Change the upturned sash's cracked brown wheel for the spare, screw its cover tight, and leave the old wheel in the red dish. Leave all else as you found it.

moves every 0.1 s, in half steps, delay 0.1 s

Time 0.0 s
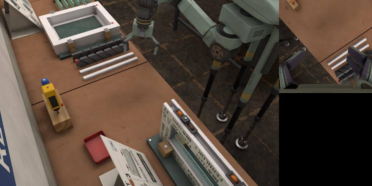C549 R502676465491599493401492510120e548648543

hold
R500496500
R500482500e500482500
R500464500e500464500
R500452500e500454500
R500446500e501452497
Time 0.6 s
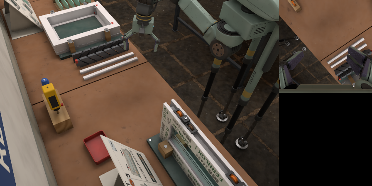C549 R502671465491599493401492510120e548644543

R500454500e499456498
R500456500e500458500
R500460500e500458500
R500464500e501460502
R500478500e500470504
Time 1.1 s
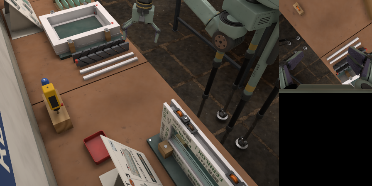C549 R502658465491599493401492510120e548632543

hold
hold
hold
hold
hold
B503500500
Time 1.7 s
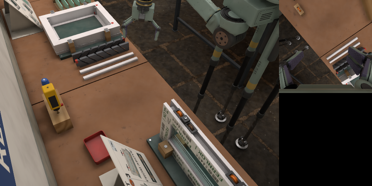C549 R502656465491599493401492510120e548628543

B514500500
B530500500
B544500500
B553500500
B556500499
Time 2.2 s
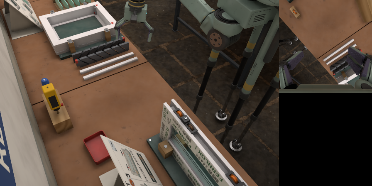C549 R489656460491599492401492510120e532628537

B550500499
B541500500
B526500500
hold
hold
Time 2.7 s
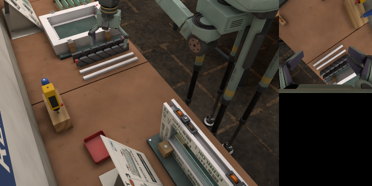C549 R468657452491599493401492510120e515628531

hold
hold
hold
hold
R499500498500502500460
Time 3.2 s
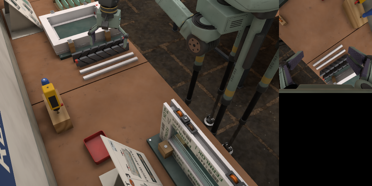C549 R469657452491599493401492511120e515628531

R493504488498508501460
R484506474495516502460
R470510452487530506460
R457516432484544509460
R448520420482552510460e457512462
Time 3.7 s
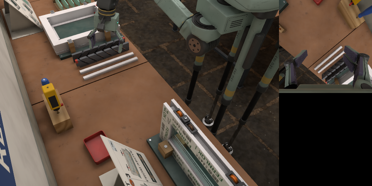C549 R465658447488599489403491524100e513627528

R448520416481554511460e448524457
R447522414479556511460e446532452
R445520415479556511460e453520448
R447520418479552511460e462508447
R451518423481550511460e458520444
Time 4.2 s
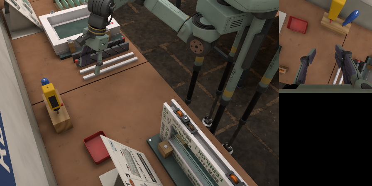C549 R451663425473595483428491568054e501631516

R464514442486538508460e467522453
R477510462492524506464e480512469
R490502482495512504500
R498500495
hold
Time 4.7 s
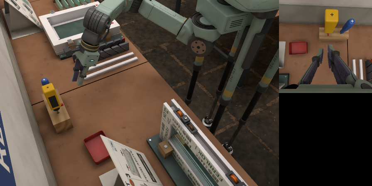C549 R443666411462591483451496587009e494634505

hold
R493516499
R483538496
R469568494498500501500
R459584492
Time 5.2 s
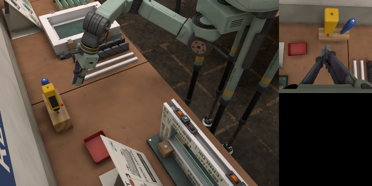C549 R441670411462591483451496587000e493636505

R460586489
R465576489
R468566488
R470556487
R473534488
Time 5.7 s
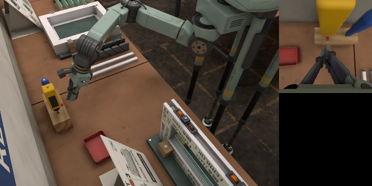C549 R431693408462591482451497587000e488648501

R479516487
R483504490
R483502492
R489500496
R499498498
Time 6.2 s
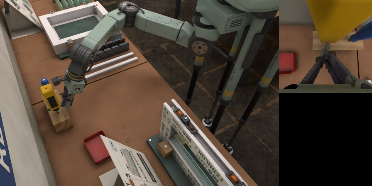C549 R426696405462591482451497587000e487649498

R511496506
R523488514
R535460520
R537430519500500500540
R519402509499500498540
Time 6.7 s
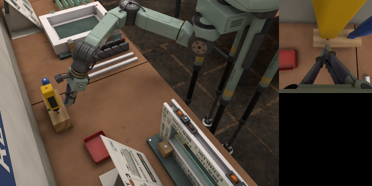C549 R430692407461590482452497587000e488647502

R494388501497500499540
R469386489496500500540
R457396486496500500540
R463426486497500499540
R476452491498500501535
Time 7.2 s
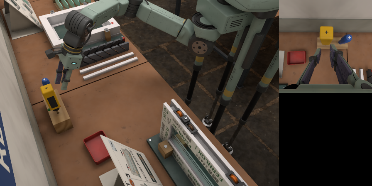C549 R427664407462590479451499587031e490635497

R487476495
R496492500
hold
hold
R494518496
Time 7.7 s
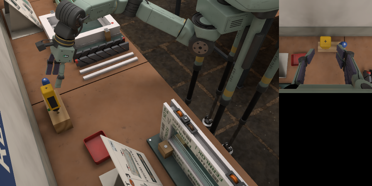C549 R424658406461590479451500587066e490632493

R485538491500502500500
R474564485
R468582481500502500492
R468582481500502500500
R471568484
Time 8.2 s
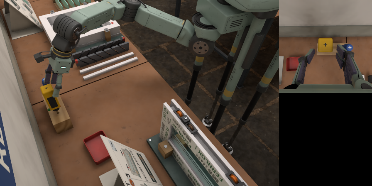C549 R418673403461590479453500588063e487640490

R477552488
R483536492
R491518495
hold
hold
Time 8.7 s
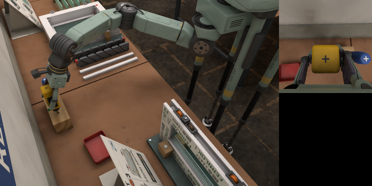C549 R413683400461590480453500588058e485644487

R501500502500500500472
hold
R500500500
hold
hold
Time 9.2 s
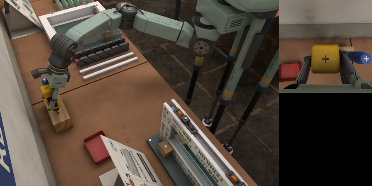C549 R413683400461590479453500588042e485644488

hold
hold
hold
R500480500
R500458500
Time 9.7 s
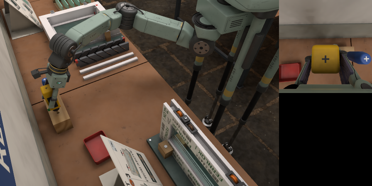C549 R413682400461590480453500588042e485644487

R502430499
R503412501e508466483
R500398500
R504396498
R523404497500496500500
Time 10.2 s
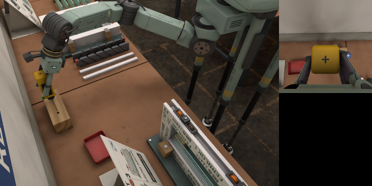C549 R413662400462590479453500588042e487636483

R547414493498492501500
R581434486498486501500
R610454482500482500500e507496530
R622464479502480499500e503506527
R624468479502478499500e506498524
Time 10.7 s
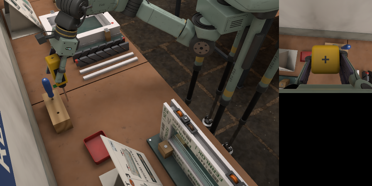C549 R433644397463589474443500582042e490628485

R625468480499478498500
R627466481499478498500
R625466480501478497500
R626468478502478499500
R627466477499476498500
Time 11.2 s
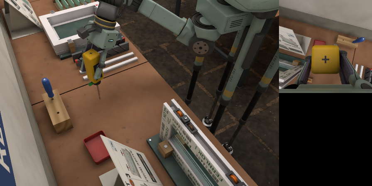C549 R467635392469590468428500569042e493625490

R625466480499478498500
R625468480499478498500e507480477
R626468478500478500500e507478471
R624466479499478498500
R626466480501478497500
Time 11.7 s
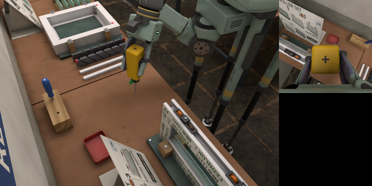C549 R500627386476589462415500553042e496618486

R625466480501478497500e505482441
R624466479500478500500e502488429
R621468478500478500500e513476435
R614470481499480498500e520472441
R590474487499484498500e513484444
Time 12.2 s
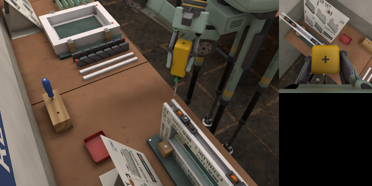C549 R533618381484589458406499535042e499611471

R553484492499490498500e504498455
R524492494e500502474
hold
hold
hold
R494500481
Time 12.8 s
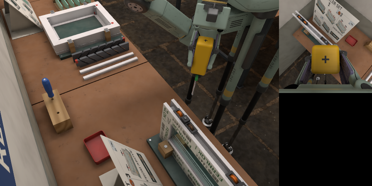C549 R544615379487589457404500529042e501609462

R485500456e502502471
R474502426e504506450
R467506410e507510440
R477518432e496522447
R489528465e486534463
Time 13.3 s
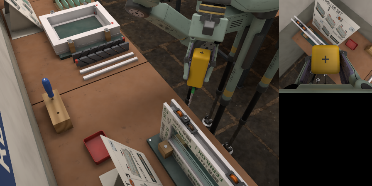C549 R538617363488590458404501529042e501612450

R495526489e483530481
R499520498
R501514502
R501512502
R499512498
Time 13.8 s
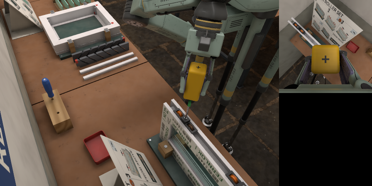C549 R537622361487589457404500529042e499616447

R499512498502498499500
hold
hold
hold
hold
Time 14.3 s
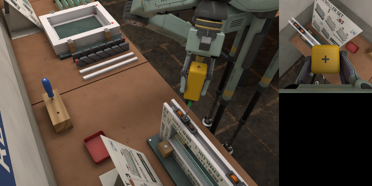C549 R538622361487589456404500529042e499616448

hold
R498514496
hold
hold
hold
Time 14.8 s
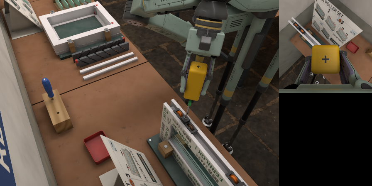C549 R537621361487589456404500529042e499616448

hold
hold
R498514496
hold
hold
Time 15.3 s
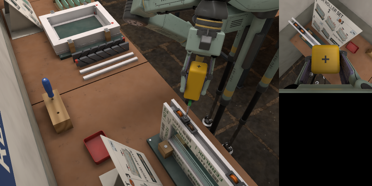C549 R537621361487589456404500529042e499616448

hold
hold
hold
hold
hold
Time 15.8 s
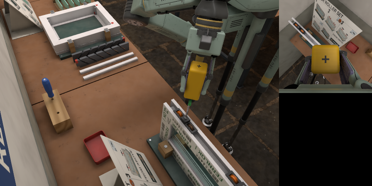C549 R538621361487589456404500529042e499616447

R498516496
hold
hold
R499516498
hold
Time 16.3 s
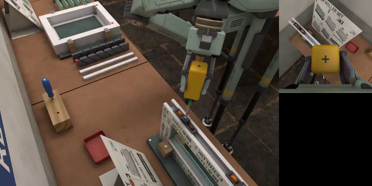C549 R538621361487589456404500529042e499615447

hold
hold
hold
hold
hold
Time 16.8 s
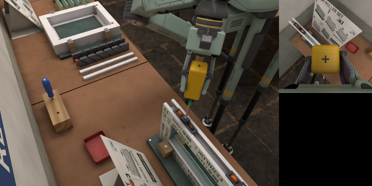C549 R538621361487589456404500529042e499616448

hold
hold
hold
hold
hold
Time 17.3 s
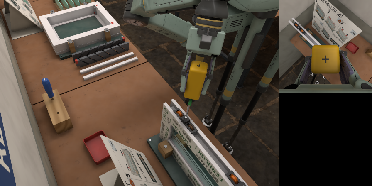C549 R538621361487589456404500529042e499616448

hold
hold
hold
R498504496
R498492496
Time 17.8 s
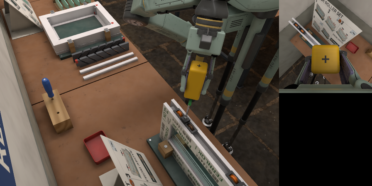C549 R538621361487589456404500529042e499616448

R499474498
R497460503
R478470510
R450488515500498500500
R417510525500496500500
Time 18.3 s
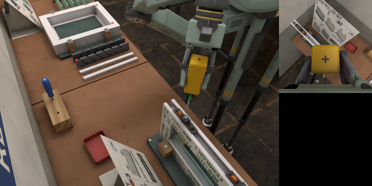C549 R536615361487589457404500528042e501613448

R395524535500494500500e455554548
R386532539500492500500
R382534539500492500500
R383532538500494500500e474536566
R386532539500494500500e481528567
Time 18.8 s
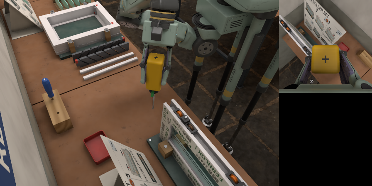C549 R508621370490589456403500522042e490626461

R384532540501494502500
R383534538501494502500e489528551
R383534538500494500500e496518550
R382532541500494500500e496522541
R384530540501492502500
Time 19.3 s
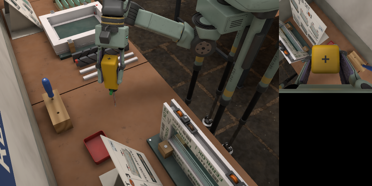C549 R476631380493589456401500516042e487634476

R382532539501492502500
R383534538500494500500
R385532537500494500500
R382532539501494502500
R383534538501494502500
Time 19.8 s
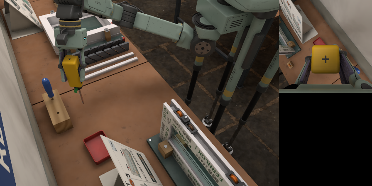C549 R445640390497589455400501509042e485640478

R389544535499494503500
R402554530499496503500
R429566522501498502500
R455574513501498502500
R480564504
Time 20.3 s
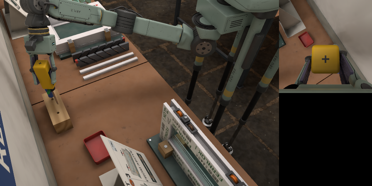C549 R417654399499589455400501504042e484642471

R495548502
R500522500
hold
hold
hold
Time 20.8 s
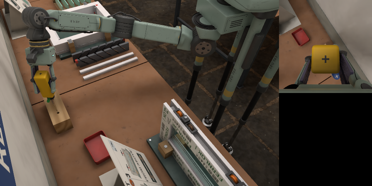C549 R414665400499589455400500503042e483649474

hold
hold
hold
R503498501
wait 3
R500504500
R500512500
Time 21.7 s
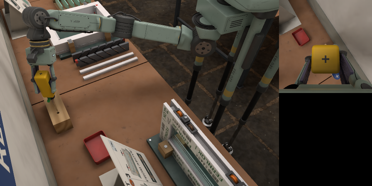C549 R415665400499589455400500503042e483649474

R500518500
R500524500
R500534500
R500544500
R500550500
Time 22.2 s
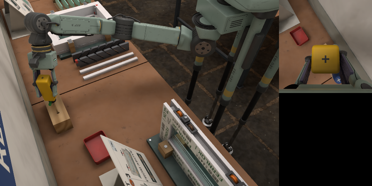C549 R415671399499589455400500503042e482653476

R501550502
R501538502
R501522502
R500508500e499512498
R500502500
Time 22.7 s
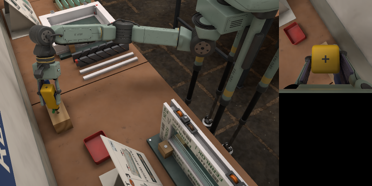C549 R415683400499589455400500503042e482660480

hold
hold
R500500500501500502520
hold
R500500500500500500500
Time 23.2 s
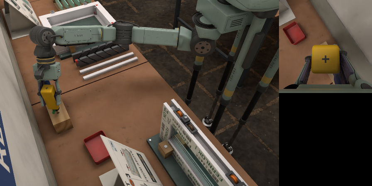C549 R415683399498589455400500503046e482661479

hold
hold
hold
R501496502
R501484508
R501466517
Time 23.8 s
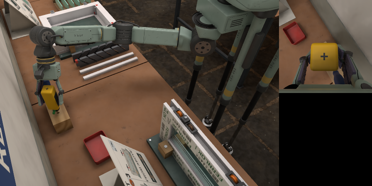C549 R415683400498589455400500503062e482661479

R500440530
R501418541
R505406546
R513410540502498499476
R536436517504496500500
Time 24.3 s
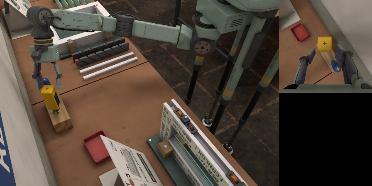C549 R415666408498589455400500504062e483651482

R561460491507492501500
R589480470510488502500e506488524
R607490455512486501500e511484526
R613496453512486503500e511472521
R614496452512486501500e512464512
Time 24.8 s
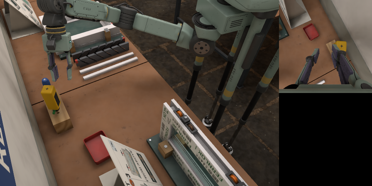C549 R434655405500592461400498496038e485645487

R616498451513484501500e507472495
R615498450513484501500
R613496448512486501500
R617496449512484501500
R614496452512484501500
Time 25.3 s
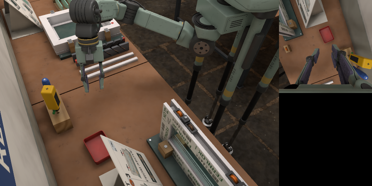C549 R468654391501596474402496481038e487636484

R614496450511486500500
R614496450512486501500
R615496450513484501500
R616494451513484501500
R614494452512486501500e515476419
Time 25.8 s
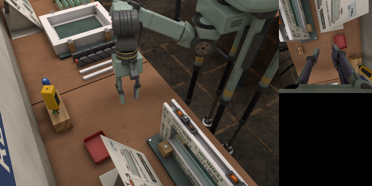C549 R498653378502599486406497467038e489628467

R614496452512486501500e516484412
R612496451512486501500e523482407
R608496453512486501500
R602496458510486502500
R580496467507490501500
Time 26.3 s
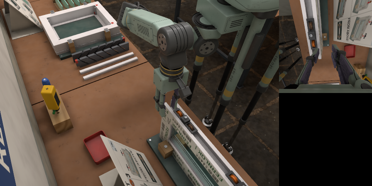C549 R525652367501600496410499456038e494623448

R549498478504494500500
R522500490
R507500497
hold
hold
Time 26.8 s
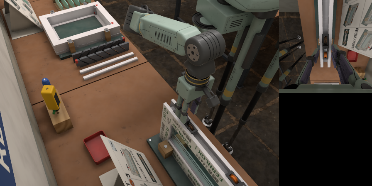C549 R538651362500600500413500451038e500620438

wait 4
R498502501
hold
hold
hold
R501516502
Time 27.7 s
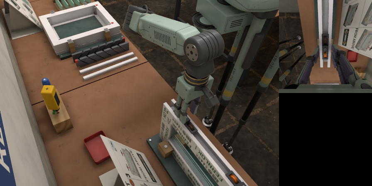C549 R538652362500600500413500451038e500620438

R501532502
R499536503
R500528500
R500516500
hold
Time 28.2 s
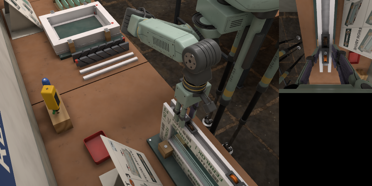C549 R538659362500600500413500451038e498623439

hold
R500500500500500500472
hold
hold
hold
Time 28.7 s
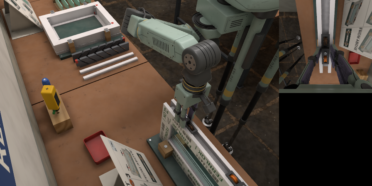C549 R538659362500600500413500451027e497623439

hold
hold
hold
hold
R500496500
R500494500
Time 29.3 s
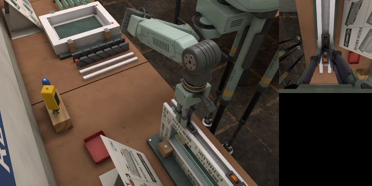C549 R538659362500600500413500451022e497623439

R500490500
R500486500
R502476499
R504468494
R516474471
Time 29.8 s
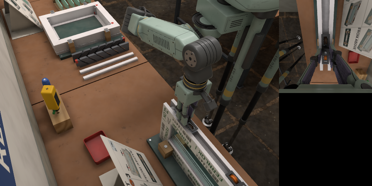C549 R538655362500600500413500451022e498622439

R531484445
R543494424
R546498416
R547502414
R544506420
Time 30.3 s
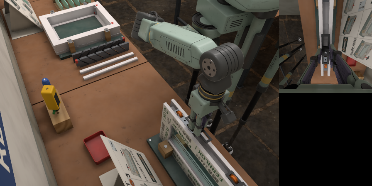C549 R548651345500600501413501451021e512619419

R531518445
R516526471
R502520490
hold
hold
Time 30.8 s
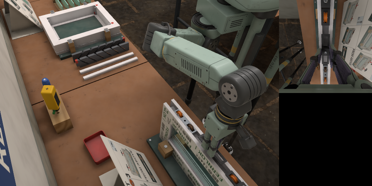C549 R553655335500600500413500451021e517621413

hold
hold
R500508500
R500516500500498500500
R500518500
R500512500
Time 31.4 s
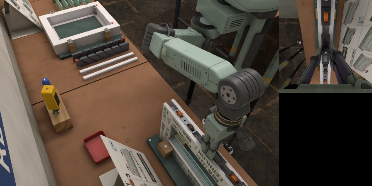C549 R553658335500600500413500450021e516622413

hold
R500502500
hold
hold
R500500500500500500514
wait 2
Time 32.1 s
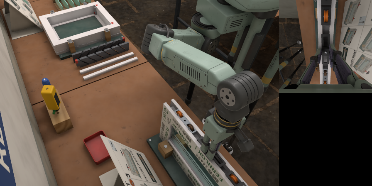C549 R553659335500600500413500450023e515623413

hold
R500498500
R499484503
R495470509500500500486
R483468531
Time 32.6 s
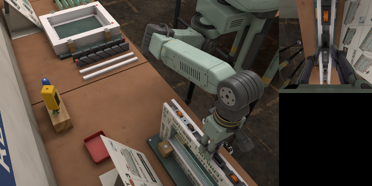C549 R553656335500600500413500450036e516621414

R471478554
R460490572
R456498578
R463502566502502499500
R475502544
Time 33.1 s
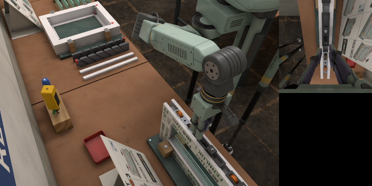C549 R544653351500600499413499451022e504619430

R489502520
R497502508
hold
R500500500
R499502498
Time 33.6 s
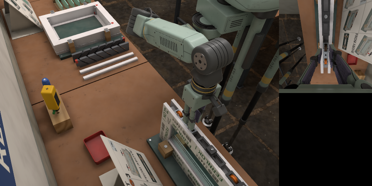C549 R542653356500600500413500451022e503620433

R500516500
R498530501
R498532501
R500526500
R500514500
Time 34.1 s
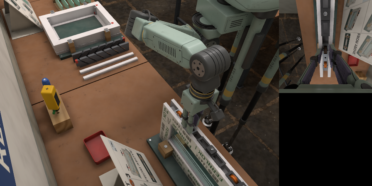C549 R541658356500600500413500451022e501622433

R500504500
R500502500500500500490
R500502500500498500490
R500502500500500500480
R500500500500500500500
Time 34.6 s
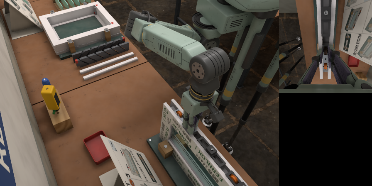C549 R541660356500600500413500450010e501622433

hold
hold
hold
hold
R500484500
R498468501
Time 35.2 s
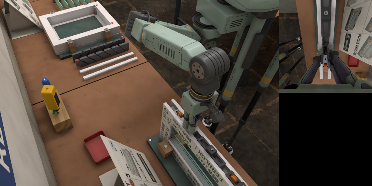C549 R541659356500600500413500451009e501622433

R494456501
R484454503499500503500
R454464509496500506500
R422480517491500510500
R400510520490500511500
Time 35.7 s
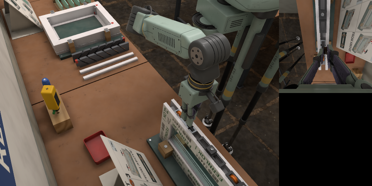C549 R537649357498600499413497450009e502618435

R390536522489500514500
R393558520489500514500e456542565
R400568520488500512500
R403576518490500511500
R404580520490500513500
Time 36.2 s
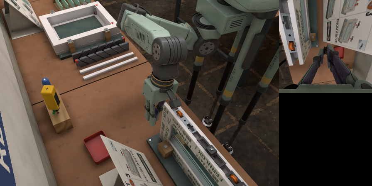C549 R509660362487598488414483451009e492626452

R406584519490500513500
R408584519488500512500
R410584518490500511500
R408586519490502511500
R412582519490502511500
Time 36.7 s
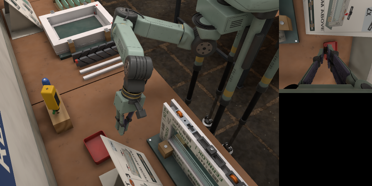C549 R484682367477595479417469454009e485640468

R418576518490500511500
R436560513492500508500
R462536508496500506500
R482516504497500503500
hold
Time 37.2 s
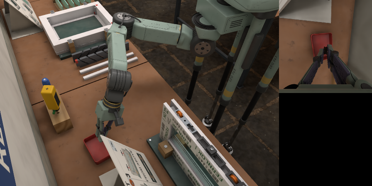C549 R465700371470591472419460457009e483651478

hold
hold
R500500500
hold
R498510501
R496526500
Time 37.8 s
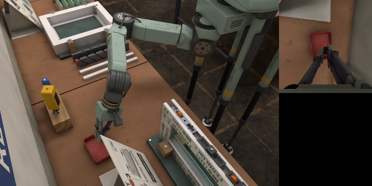C549 R464700371469591471420459457009e482651478

R493544499
R489556496
R491554495
R494538496
R499520498
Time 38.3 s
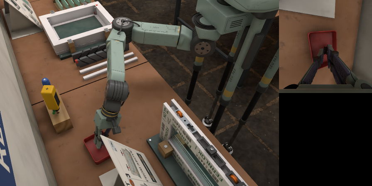C549 R462712370469591471419459457009e482657478

hold
hold
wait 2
R500500500500500500515
hold
hold
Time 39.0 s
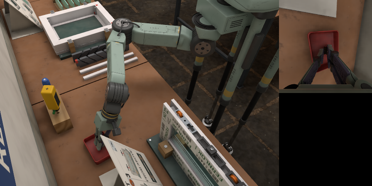C549 R462714370469591471420459457010e482658478

hold
hold
hold
R500496500
R500482500
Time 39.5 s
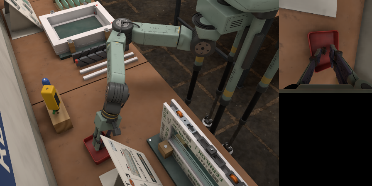C549 R462714370469591471420459457024e482658478

R501464502
R512442508502500499500e503476501
R529426516505500496497
R555426531506500493500
R580438544509500490500
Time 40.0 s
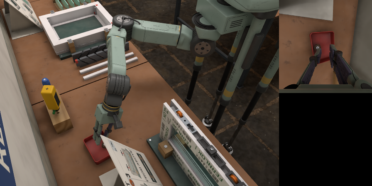C549 R465702371470591472419461456024e482653478

R594446551512500488500
R597452552514500487500
R599460553513500485500
R603464555513500485500
R608474558515500485500
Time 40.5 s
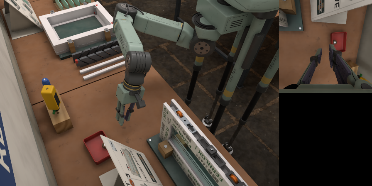C549 R489688384479596481416473453021e485642484

R608484558514500483500
R608496558514500483500e502492505
R607506560515500485500e501496502
R606518558515500485500
R597532552513500485500
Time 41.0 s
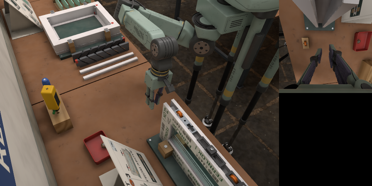C549 R518684400492599493414489451021e487637486

R571558539510500489500
R545578524507500490500
R522570510
R508548503
R503524501
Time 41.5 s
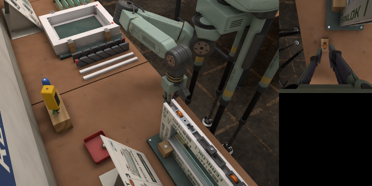C549 R534699409500600500413500450021e485641485

hold
hold
hold
R499514503
R497528503
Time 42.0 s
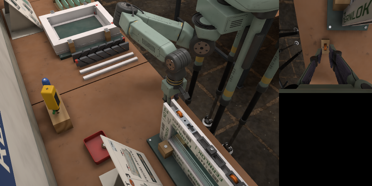C549 R534702409500600500413500450021e485643485

R498540505
R500546504
R499538503
R500524500
R500512500
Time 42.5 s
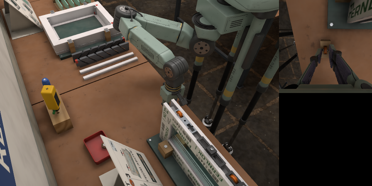C549 R534712410500600500413501450021e484647486

hold
R500502500500500500479
hold
hold
hold
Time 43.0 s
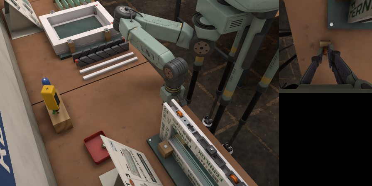C549 R534713410500600500413500451011e484647486

hold
hold
hold
hold
R500484500
R500464500
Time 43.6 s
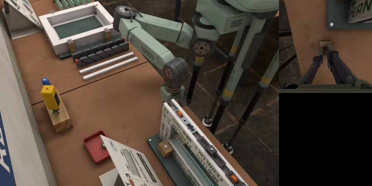C549 R534713410500600500413500450009e484647486

R500438500
R499418498
R500398491
R502386480e510452478
R507382460e512446453
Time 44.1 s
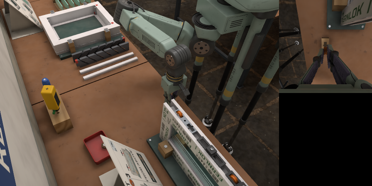C549 R534695409500600500413500451009e486639486

R509388441e514442433
R510396428
R511402421
R512402414
R511408410e524472400
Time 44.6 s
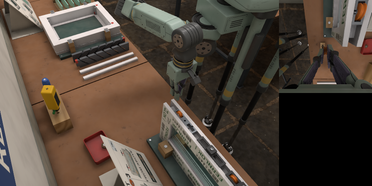C549 R536665394500600501413501450009e491624469

R512420403e527484392
R513436396498502501500e539476395
R517460388
R515488391
R509512420
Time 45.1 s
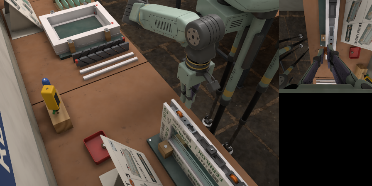C549 R540646367501600501413501451009e501617442

R503524453
R500534480
R499538494
R499526498
R500510500
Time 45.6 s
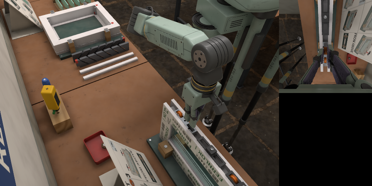C549 R541652356500600500413500451009e503619433

hold
hold
R500508500
R502516499
R499522498
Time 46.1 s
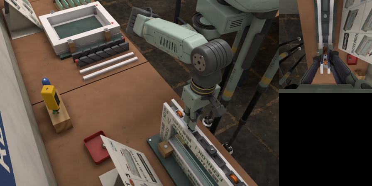C549 R541654356500600500413500451009e503620433

R499520498
R500518500
R501516502
R500510500
hold
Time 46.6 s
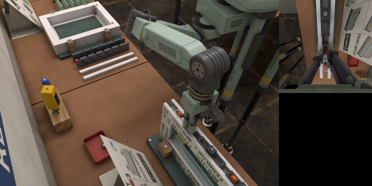C549 R541659355500600500413500451009e501622433

hold
hold
R500500500500500500513
hold
hold
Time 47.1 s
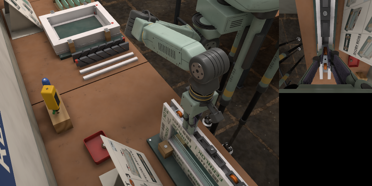C549 R541660355500600500413500451013e501622433

hold
hold
hold
R500492500500500500516
R499476498
R510466483
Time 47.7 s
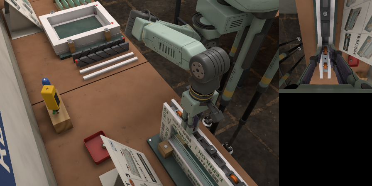C549 R541658355500600500413500451026e501622433

R525470458
R536482438
R543492424
R541498425
R532500444
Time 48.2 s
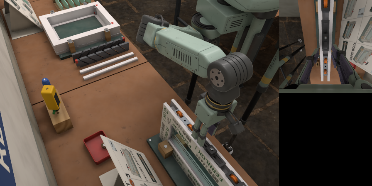C549 R550653341500600501413501451038e511619421

R519500468
R507500486498500501500
hold
R500500500
hold
R500508500500500500497
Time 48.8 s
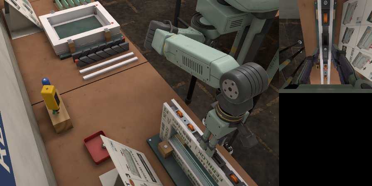C549 R553653335500600500413500451038e518620413

R500522500
R500530500500498500500
R500528500
R500520500
hold
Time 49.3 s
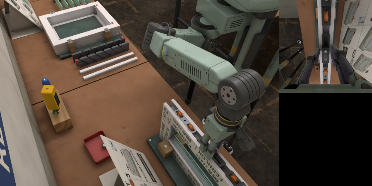C549 R553658335500600500413500450035e516622413

hold
R500500500500500500475
hold
hold
hold
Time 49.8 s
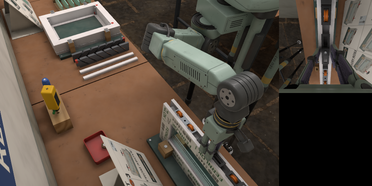C549 R553659335500600500413500450030e516622413

hold
hold
hold
hold
R502482499
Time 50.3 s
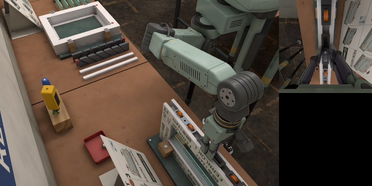C549 R553659335500600500413500450022e516622413

R499466503
R487462521
R475472544
R461484570
R453494586500502500500
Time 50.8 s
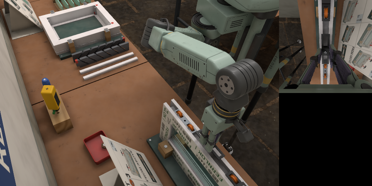C549 R551652339500600500413500450022e514619417

R448498590
R453502586
R464514564
R482524534
R492520512
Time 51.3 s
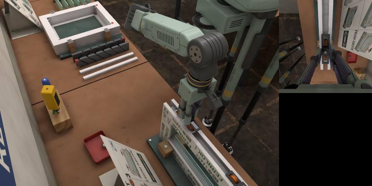C549 R539652361500600499413499451022e501619439

hold
hold
hold
R500506500
R500510500500498500500
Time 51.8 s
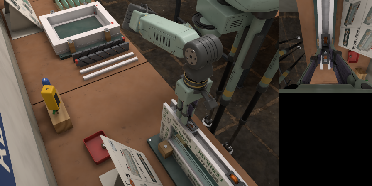C549 R538655362500600500413500451022e499620440

R500512500
R500512500
R500514500
R500512500
hold
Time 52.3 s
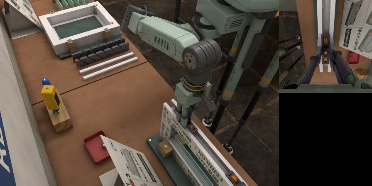C549 R538659362500600500413500450022e498621440

hold
R500502500500500500514
hold
hold
hold
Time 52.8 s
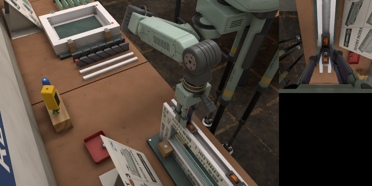C549 R538659362500600500413500450029e498622440

hold
hold
R500496500
R500480500
R496464502498500501464
R477458501492504508500
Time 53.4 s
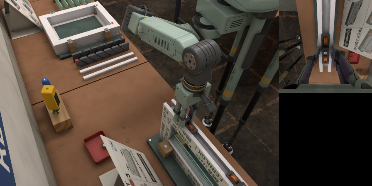C549 R538657362500600500413500450036e499621440

R447458504485510515500
R410470509476516526500e479506551
R385484511474518531500e469522559
R370498511480520529500e474516561
R370508513493522523500e486506548
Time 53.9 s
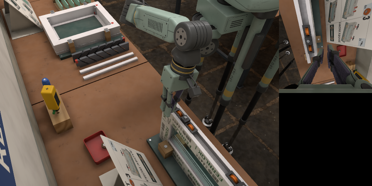C549 R520649364482597485411478461007e496620450

R369518516502522519500e490506533
R367522516508522514500
R369526516514522511500
R374528516516520511500
R376530515517520508500
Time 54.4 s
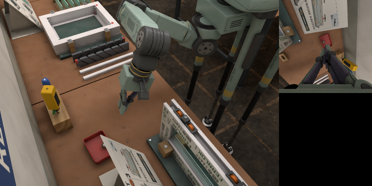C549 R481654368464593494409464480000e493622457

R376532515518522507500
R371534515520522506500
R373532514518522507500
R377530514517520508500
R388528514517518508500
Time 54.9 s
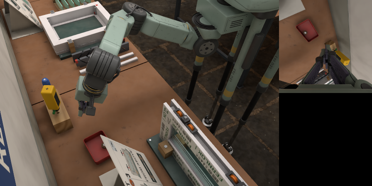C549 R447662372461590518408462492000e493627445

R415522511514514507500
R444514507510510507500
R475506502504504505500
R491502500
hold
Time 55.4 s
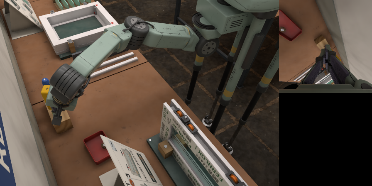C549 R431666375460587530409459497000e495631436

hold
hold
hold
R493516505
R483538512
R468568523498502501500
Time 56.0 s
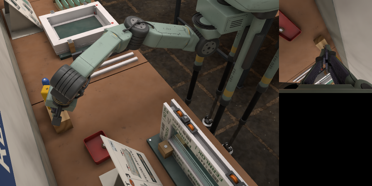C549 R430667375459586529409458497000e495632436

R458588529
R457588532500502500500
R464578529
R470566526
R474558526
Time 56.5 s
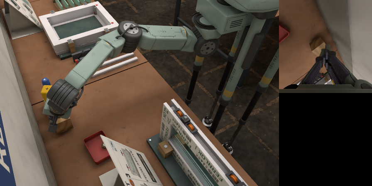C549 R420689382460586530409458498000e488642444

R483538525
R493518523498500501500
R499504522
R500500520
R499500513
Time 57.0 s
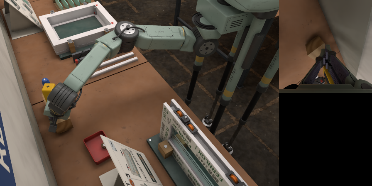C549 R417696389459587529409458499000e486644450

R501498502
R502496484
R506486469
R519456463
R529418466497500499540
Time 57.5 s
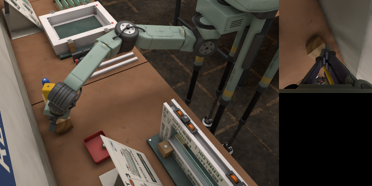C549 R417695386459587529409458499000e487644447

R526388484491498495540
R514378507485498491540
R498384536472498486540
R488400558460496478540
R481438576451494473540
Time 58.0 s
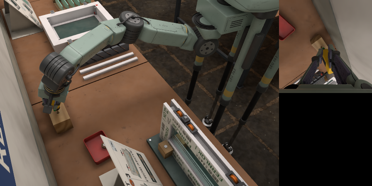C549 R422667385465592518407464502019e490631449

R479470586443492470538
R478494588441492469500
R478498584443492470500
R483500566455494476500
R490502542471496484500
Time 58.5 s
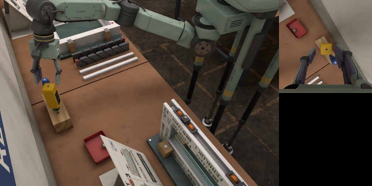C549 R417658407490594469401492507064e486636479

R494502522486498493500
R499502507497500497500
hold
hold
R499518492
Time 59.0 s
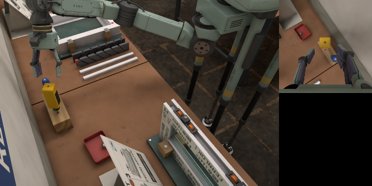C549 R415658412498590456400500505066e486640485

R500536485500498500500
R501564471
R500580465500498500492
R499582463
R499570468
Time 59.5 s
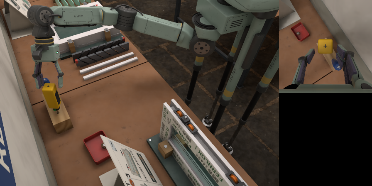C549 R415671407498590456400500504066e484647485

R500552476
R501536482
R500518491
hold
hold
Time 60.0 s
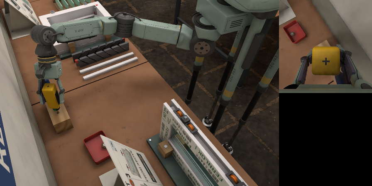C549 R415683401499590456400500504058e483653484

R500500500500500500472
hold
hold
hold
hold
R500500500
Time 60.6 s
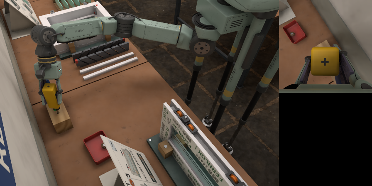C549 R415683401498590456400500504042e483653484

hold
hold
R500482500
R500460500
R502432499
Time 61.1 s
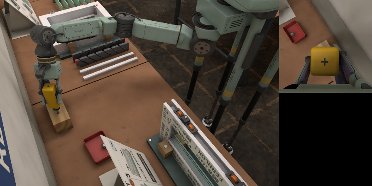C549 R415682401499590456400500504042e483653483

R502414499
R500400500
R504398500
R519404498
R541414493501502502500
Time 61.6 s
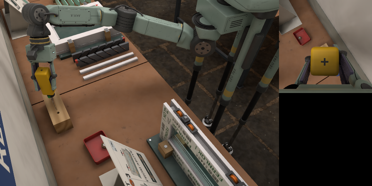C549 R416660401499590456400500504042e485640476

R576430489500504500500
R605450485502504499500
R620462485502504499500
R624464483501504497500
R622466484500504496500
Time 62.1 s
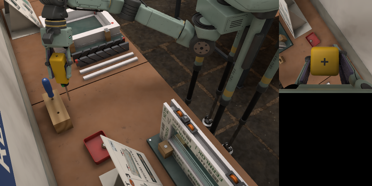C549 R441642397496590458400499508042e490631489

R619466483501504497500
R621466482501504497500
R621466482501504497500
R625464480501504497500e505488498
R621464482501504497500e500494485
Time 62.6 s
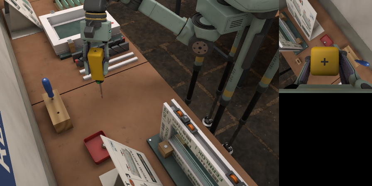C549 R470635393495591458401500512042e494624494

R618466481501504497500e508478483
R623466481501504497500e503480472
R625464480499504498500e504476465
R621466482500504500500e504476455
R619464483502504499500e507472447
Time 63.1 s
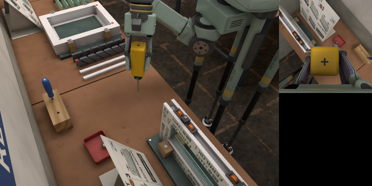C549 R506625388493591459401500517042e496618486

R623464481501504497500e509470435
R616466482501506497500e515466434
R610468482e524462439
R582476488502502499500e517476449
R554484494e507492456
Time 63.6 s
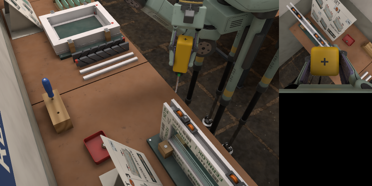C549 R534617384492592461402501521042e499610472

R523492497499502498500e500502474
hold
R500498500
hold
hold
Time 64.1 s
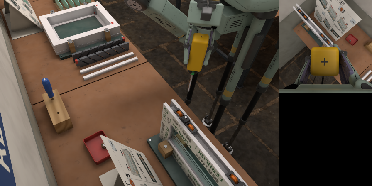C549 R542615383492592461402501522042e500609466

hold
R498498486
R493498464e502502469
R488498433e503504442
R484502413e506506430
R485506415e510504437
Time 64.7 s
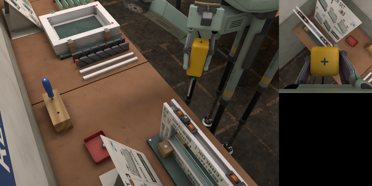C549 R540615375493592461402501522042e501610459

R487510429e507508451
R492516462e494520466
R497522488e483532477
R498520501e484528489
R500516500
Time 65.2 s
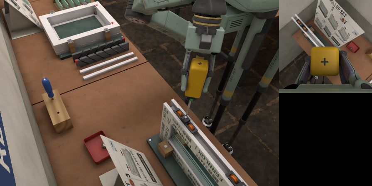C549 R537619360492592461402501522042e501614447

R502512499
R502510499500498500500
R500512500
hold
hold
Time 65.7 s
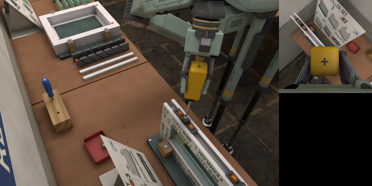C549 R538621361492592460402501521042e500616446

hold
hold
hold
hold
R499512498
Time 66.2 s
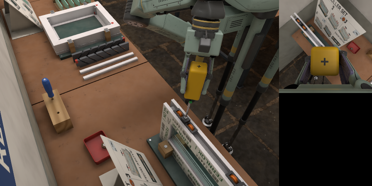C549 R538621361492592460402501521042e499616446

hold
R499512498
hold
R499512498
hold
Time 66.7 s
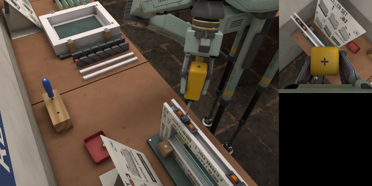C549 R537621361492592460402501521042e499616446

R499512498
hold
R499512498
hold
R499512498
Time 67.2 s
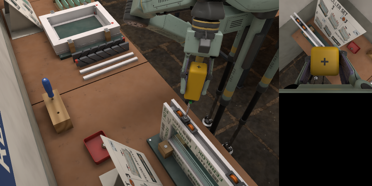C549 R537621361492592460402501521042e499616446

hold
R499512498
hold
R499512498
hold
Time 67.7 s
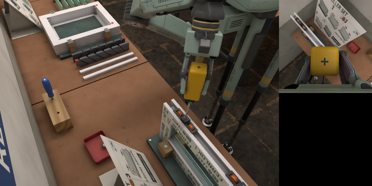C549 R537622361492592460402501521042e499616446

R499512498
hold
R499512498
hold
R499512498
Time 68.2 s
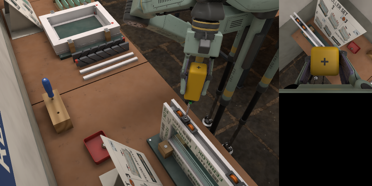C549 R537622361492592461402501521042e499616446

R499514498
hold
hold
hold
R499512498502502499500
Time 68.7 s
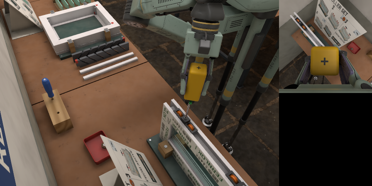C549 R538622361493591460402501521042e499616446

hold
hold
hold
hold
hold
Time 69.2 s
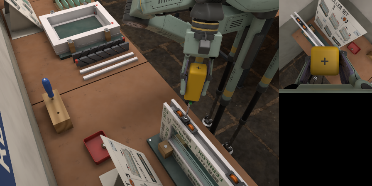C549 R537622361493591460402501519042e499617446

hold
hold
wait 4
R499506498
R499500498
R499498498502498499500
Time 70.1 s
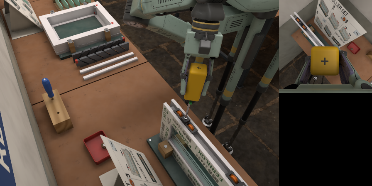C549 R538622360492591460402501520042e499616446

R500494500501492497500
R501486502
R501474502500498500500
R501464502
R496460502
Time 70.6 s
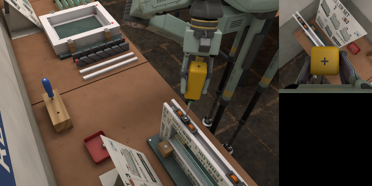C549 R537619360495592461401501517042e501615445

R475470509498504501500
R449488518498510501500
R416510528500518500500
R394526533500524500500e465532550
R382534539500526500500
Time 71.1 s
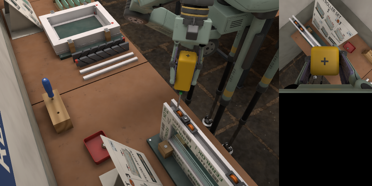C549 R527615364491592461403501524042e499614451

R382534541500526500500
R382534541502526499500
R384532540503524501500
R383534538501526502500
R383534538500526500500
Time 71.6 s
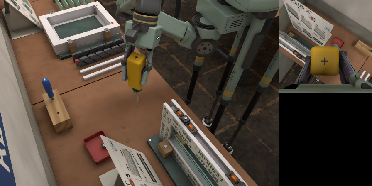C549 R495625374483592464411501546042e491624466

R382532539500526500500e487528536
R382532541501526502500e489526531
R384534540501526502500e492522527
R384532540500526500500e493524525
R382532539498526501500
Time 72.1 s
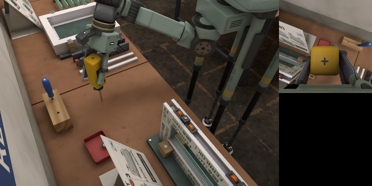C549 R463634384475592470425501566042e488631476

R382532539499526503500
R383532538501524502500
R383534538501524502500
R389544535501524502500
R404554531499522503500
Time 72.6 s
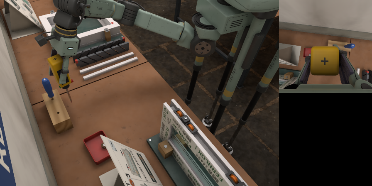C549 R431644395469592476442502581042e486635477

R429568522499516503500
R455574513501510502500
R482562504
R496546500
R500522500498500501500
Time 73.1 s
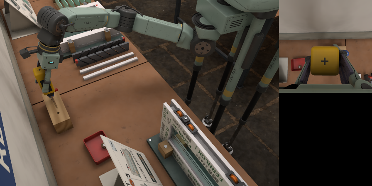C549 R414662400466592481453501588042e484643478

R502506499
hold
hold
hold
hold
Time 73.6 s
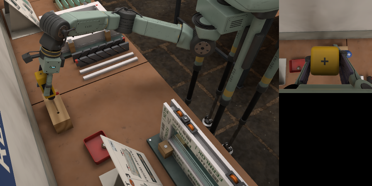C549 R414665400465592480453501588042e484645479

R501504502
R501512502
R501520502500502500500
R500522500
R500532500
R501544502e493532505
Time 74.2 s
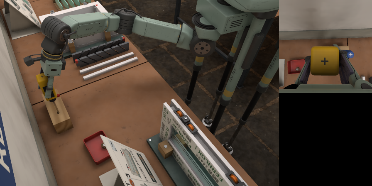C549 R414669400465592480454501589042e483648481

R501552502501500497500e498536510
R500550500
R502536499
R502522499
R503510501
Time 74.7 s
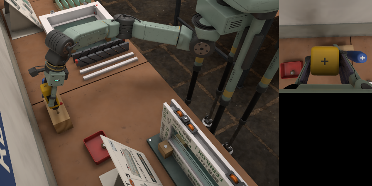C549 R414681400465592481454501589042e483655483

hold
hold
R503500501500500500520
hold
R500498500
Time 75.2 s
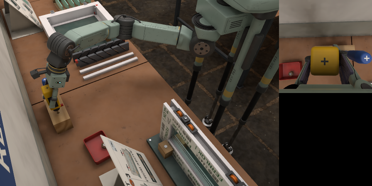C549 R414683400465591480454501589043e483656484

hold
hold
hold
R503498501
R506486504
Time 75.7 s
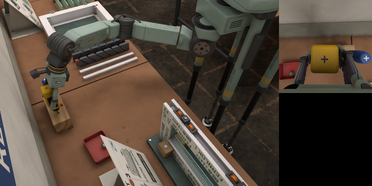C549 R414683400465592480454501589062e483656484

R511468506
R521442513
R530422518
R533412521
R539412520502500499528
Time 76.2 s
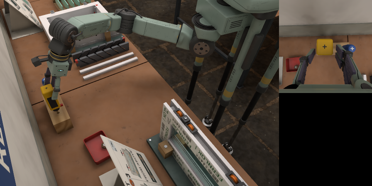C549 R419669403465591480454501589062e484650486

R550422524
R558436527
R552458525e508490529
R536482517e504500520
R517496508
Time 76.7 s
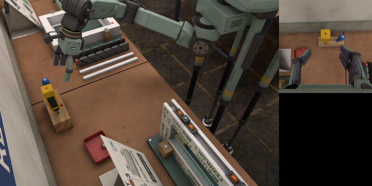C549 R433652410464591481454501589090e487641493

hold
R500500500499500498500
hold
hold
hold
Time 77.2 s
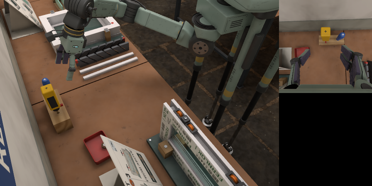C549 R433652411465592481454501589090e487641494

hold
hold
hold
hold
hold
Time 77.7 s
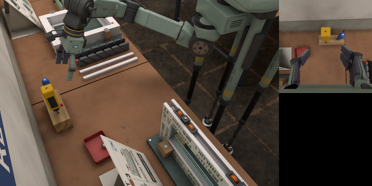C549 R433652411465592481454501589090e487641493

hold
hold
hold
hold
hold
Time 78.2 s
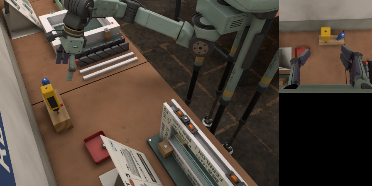C549 R433652411465592481454501589090e487641493

done
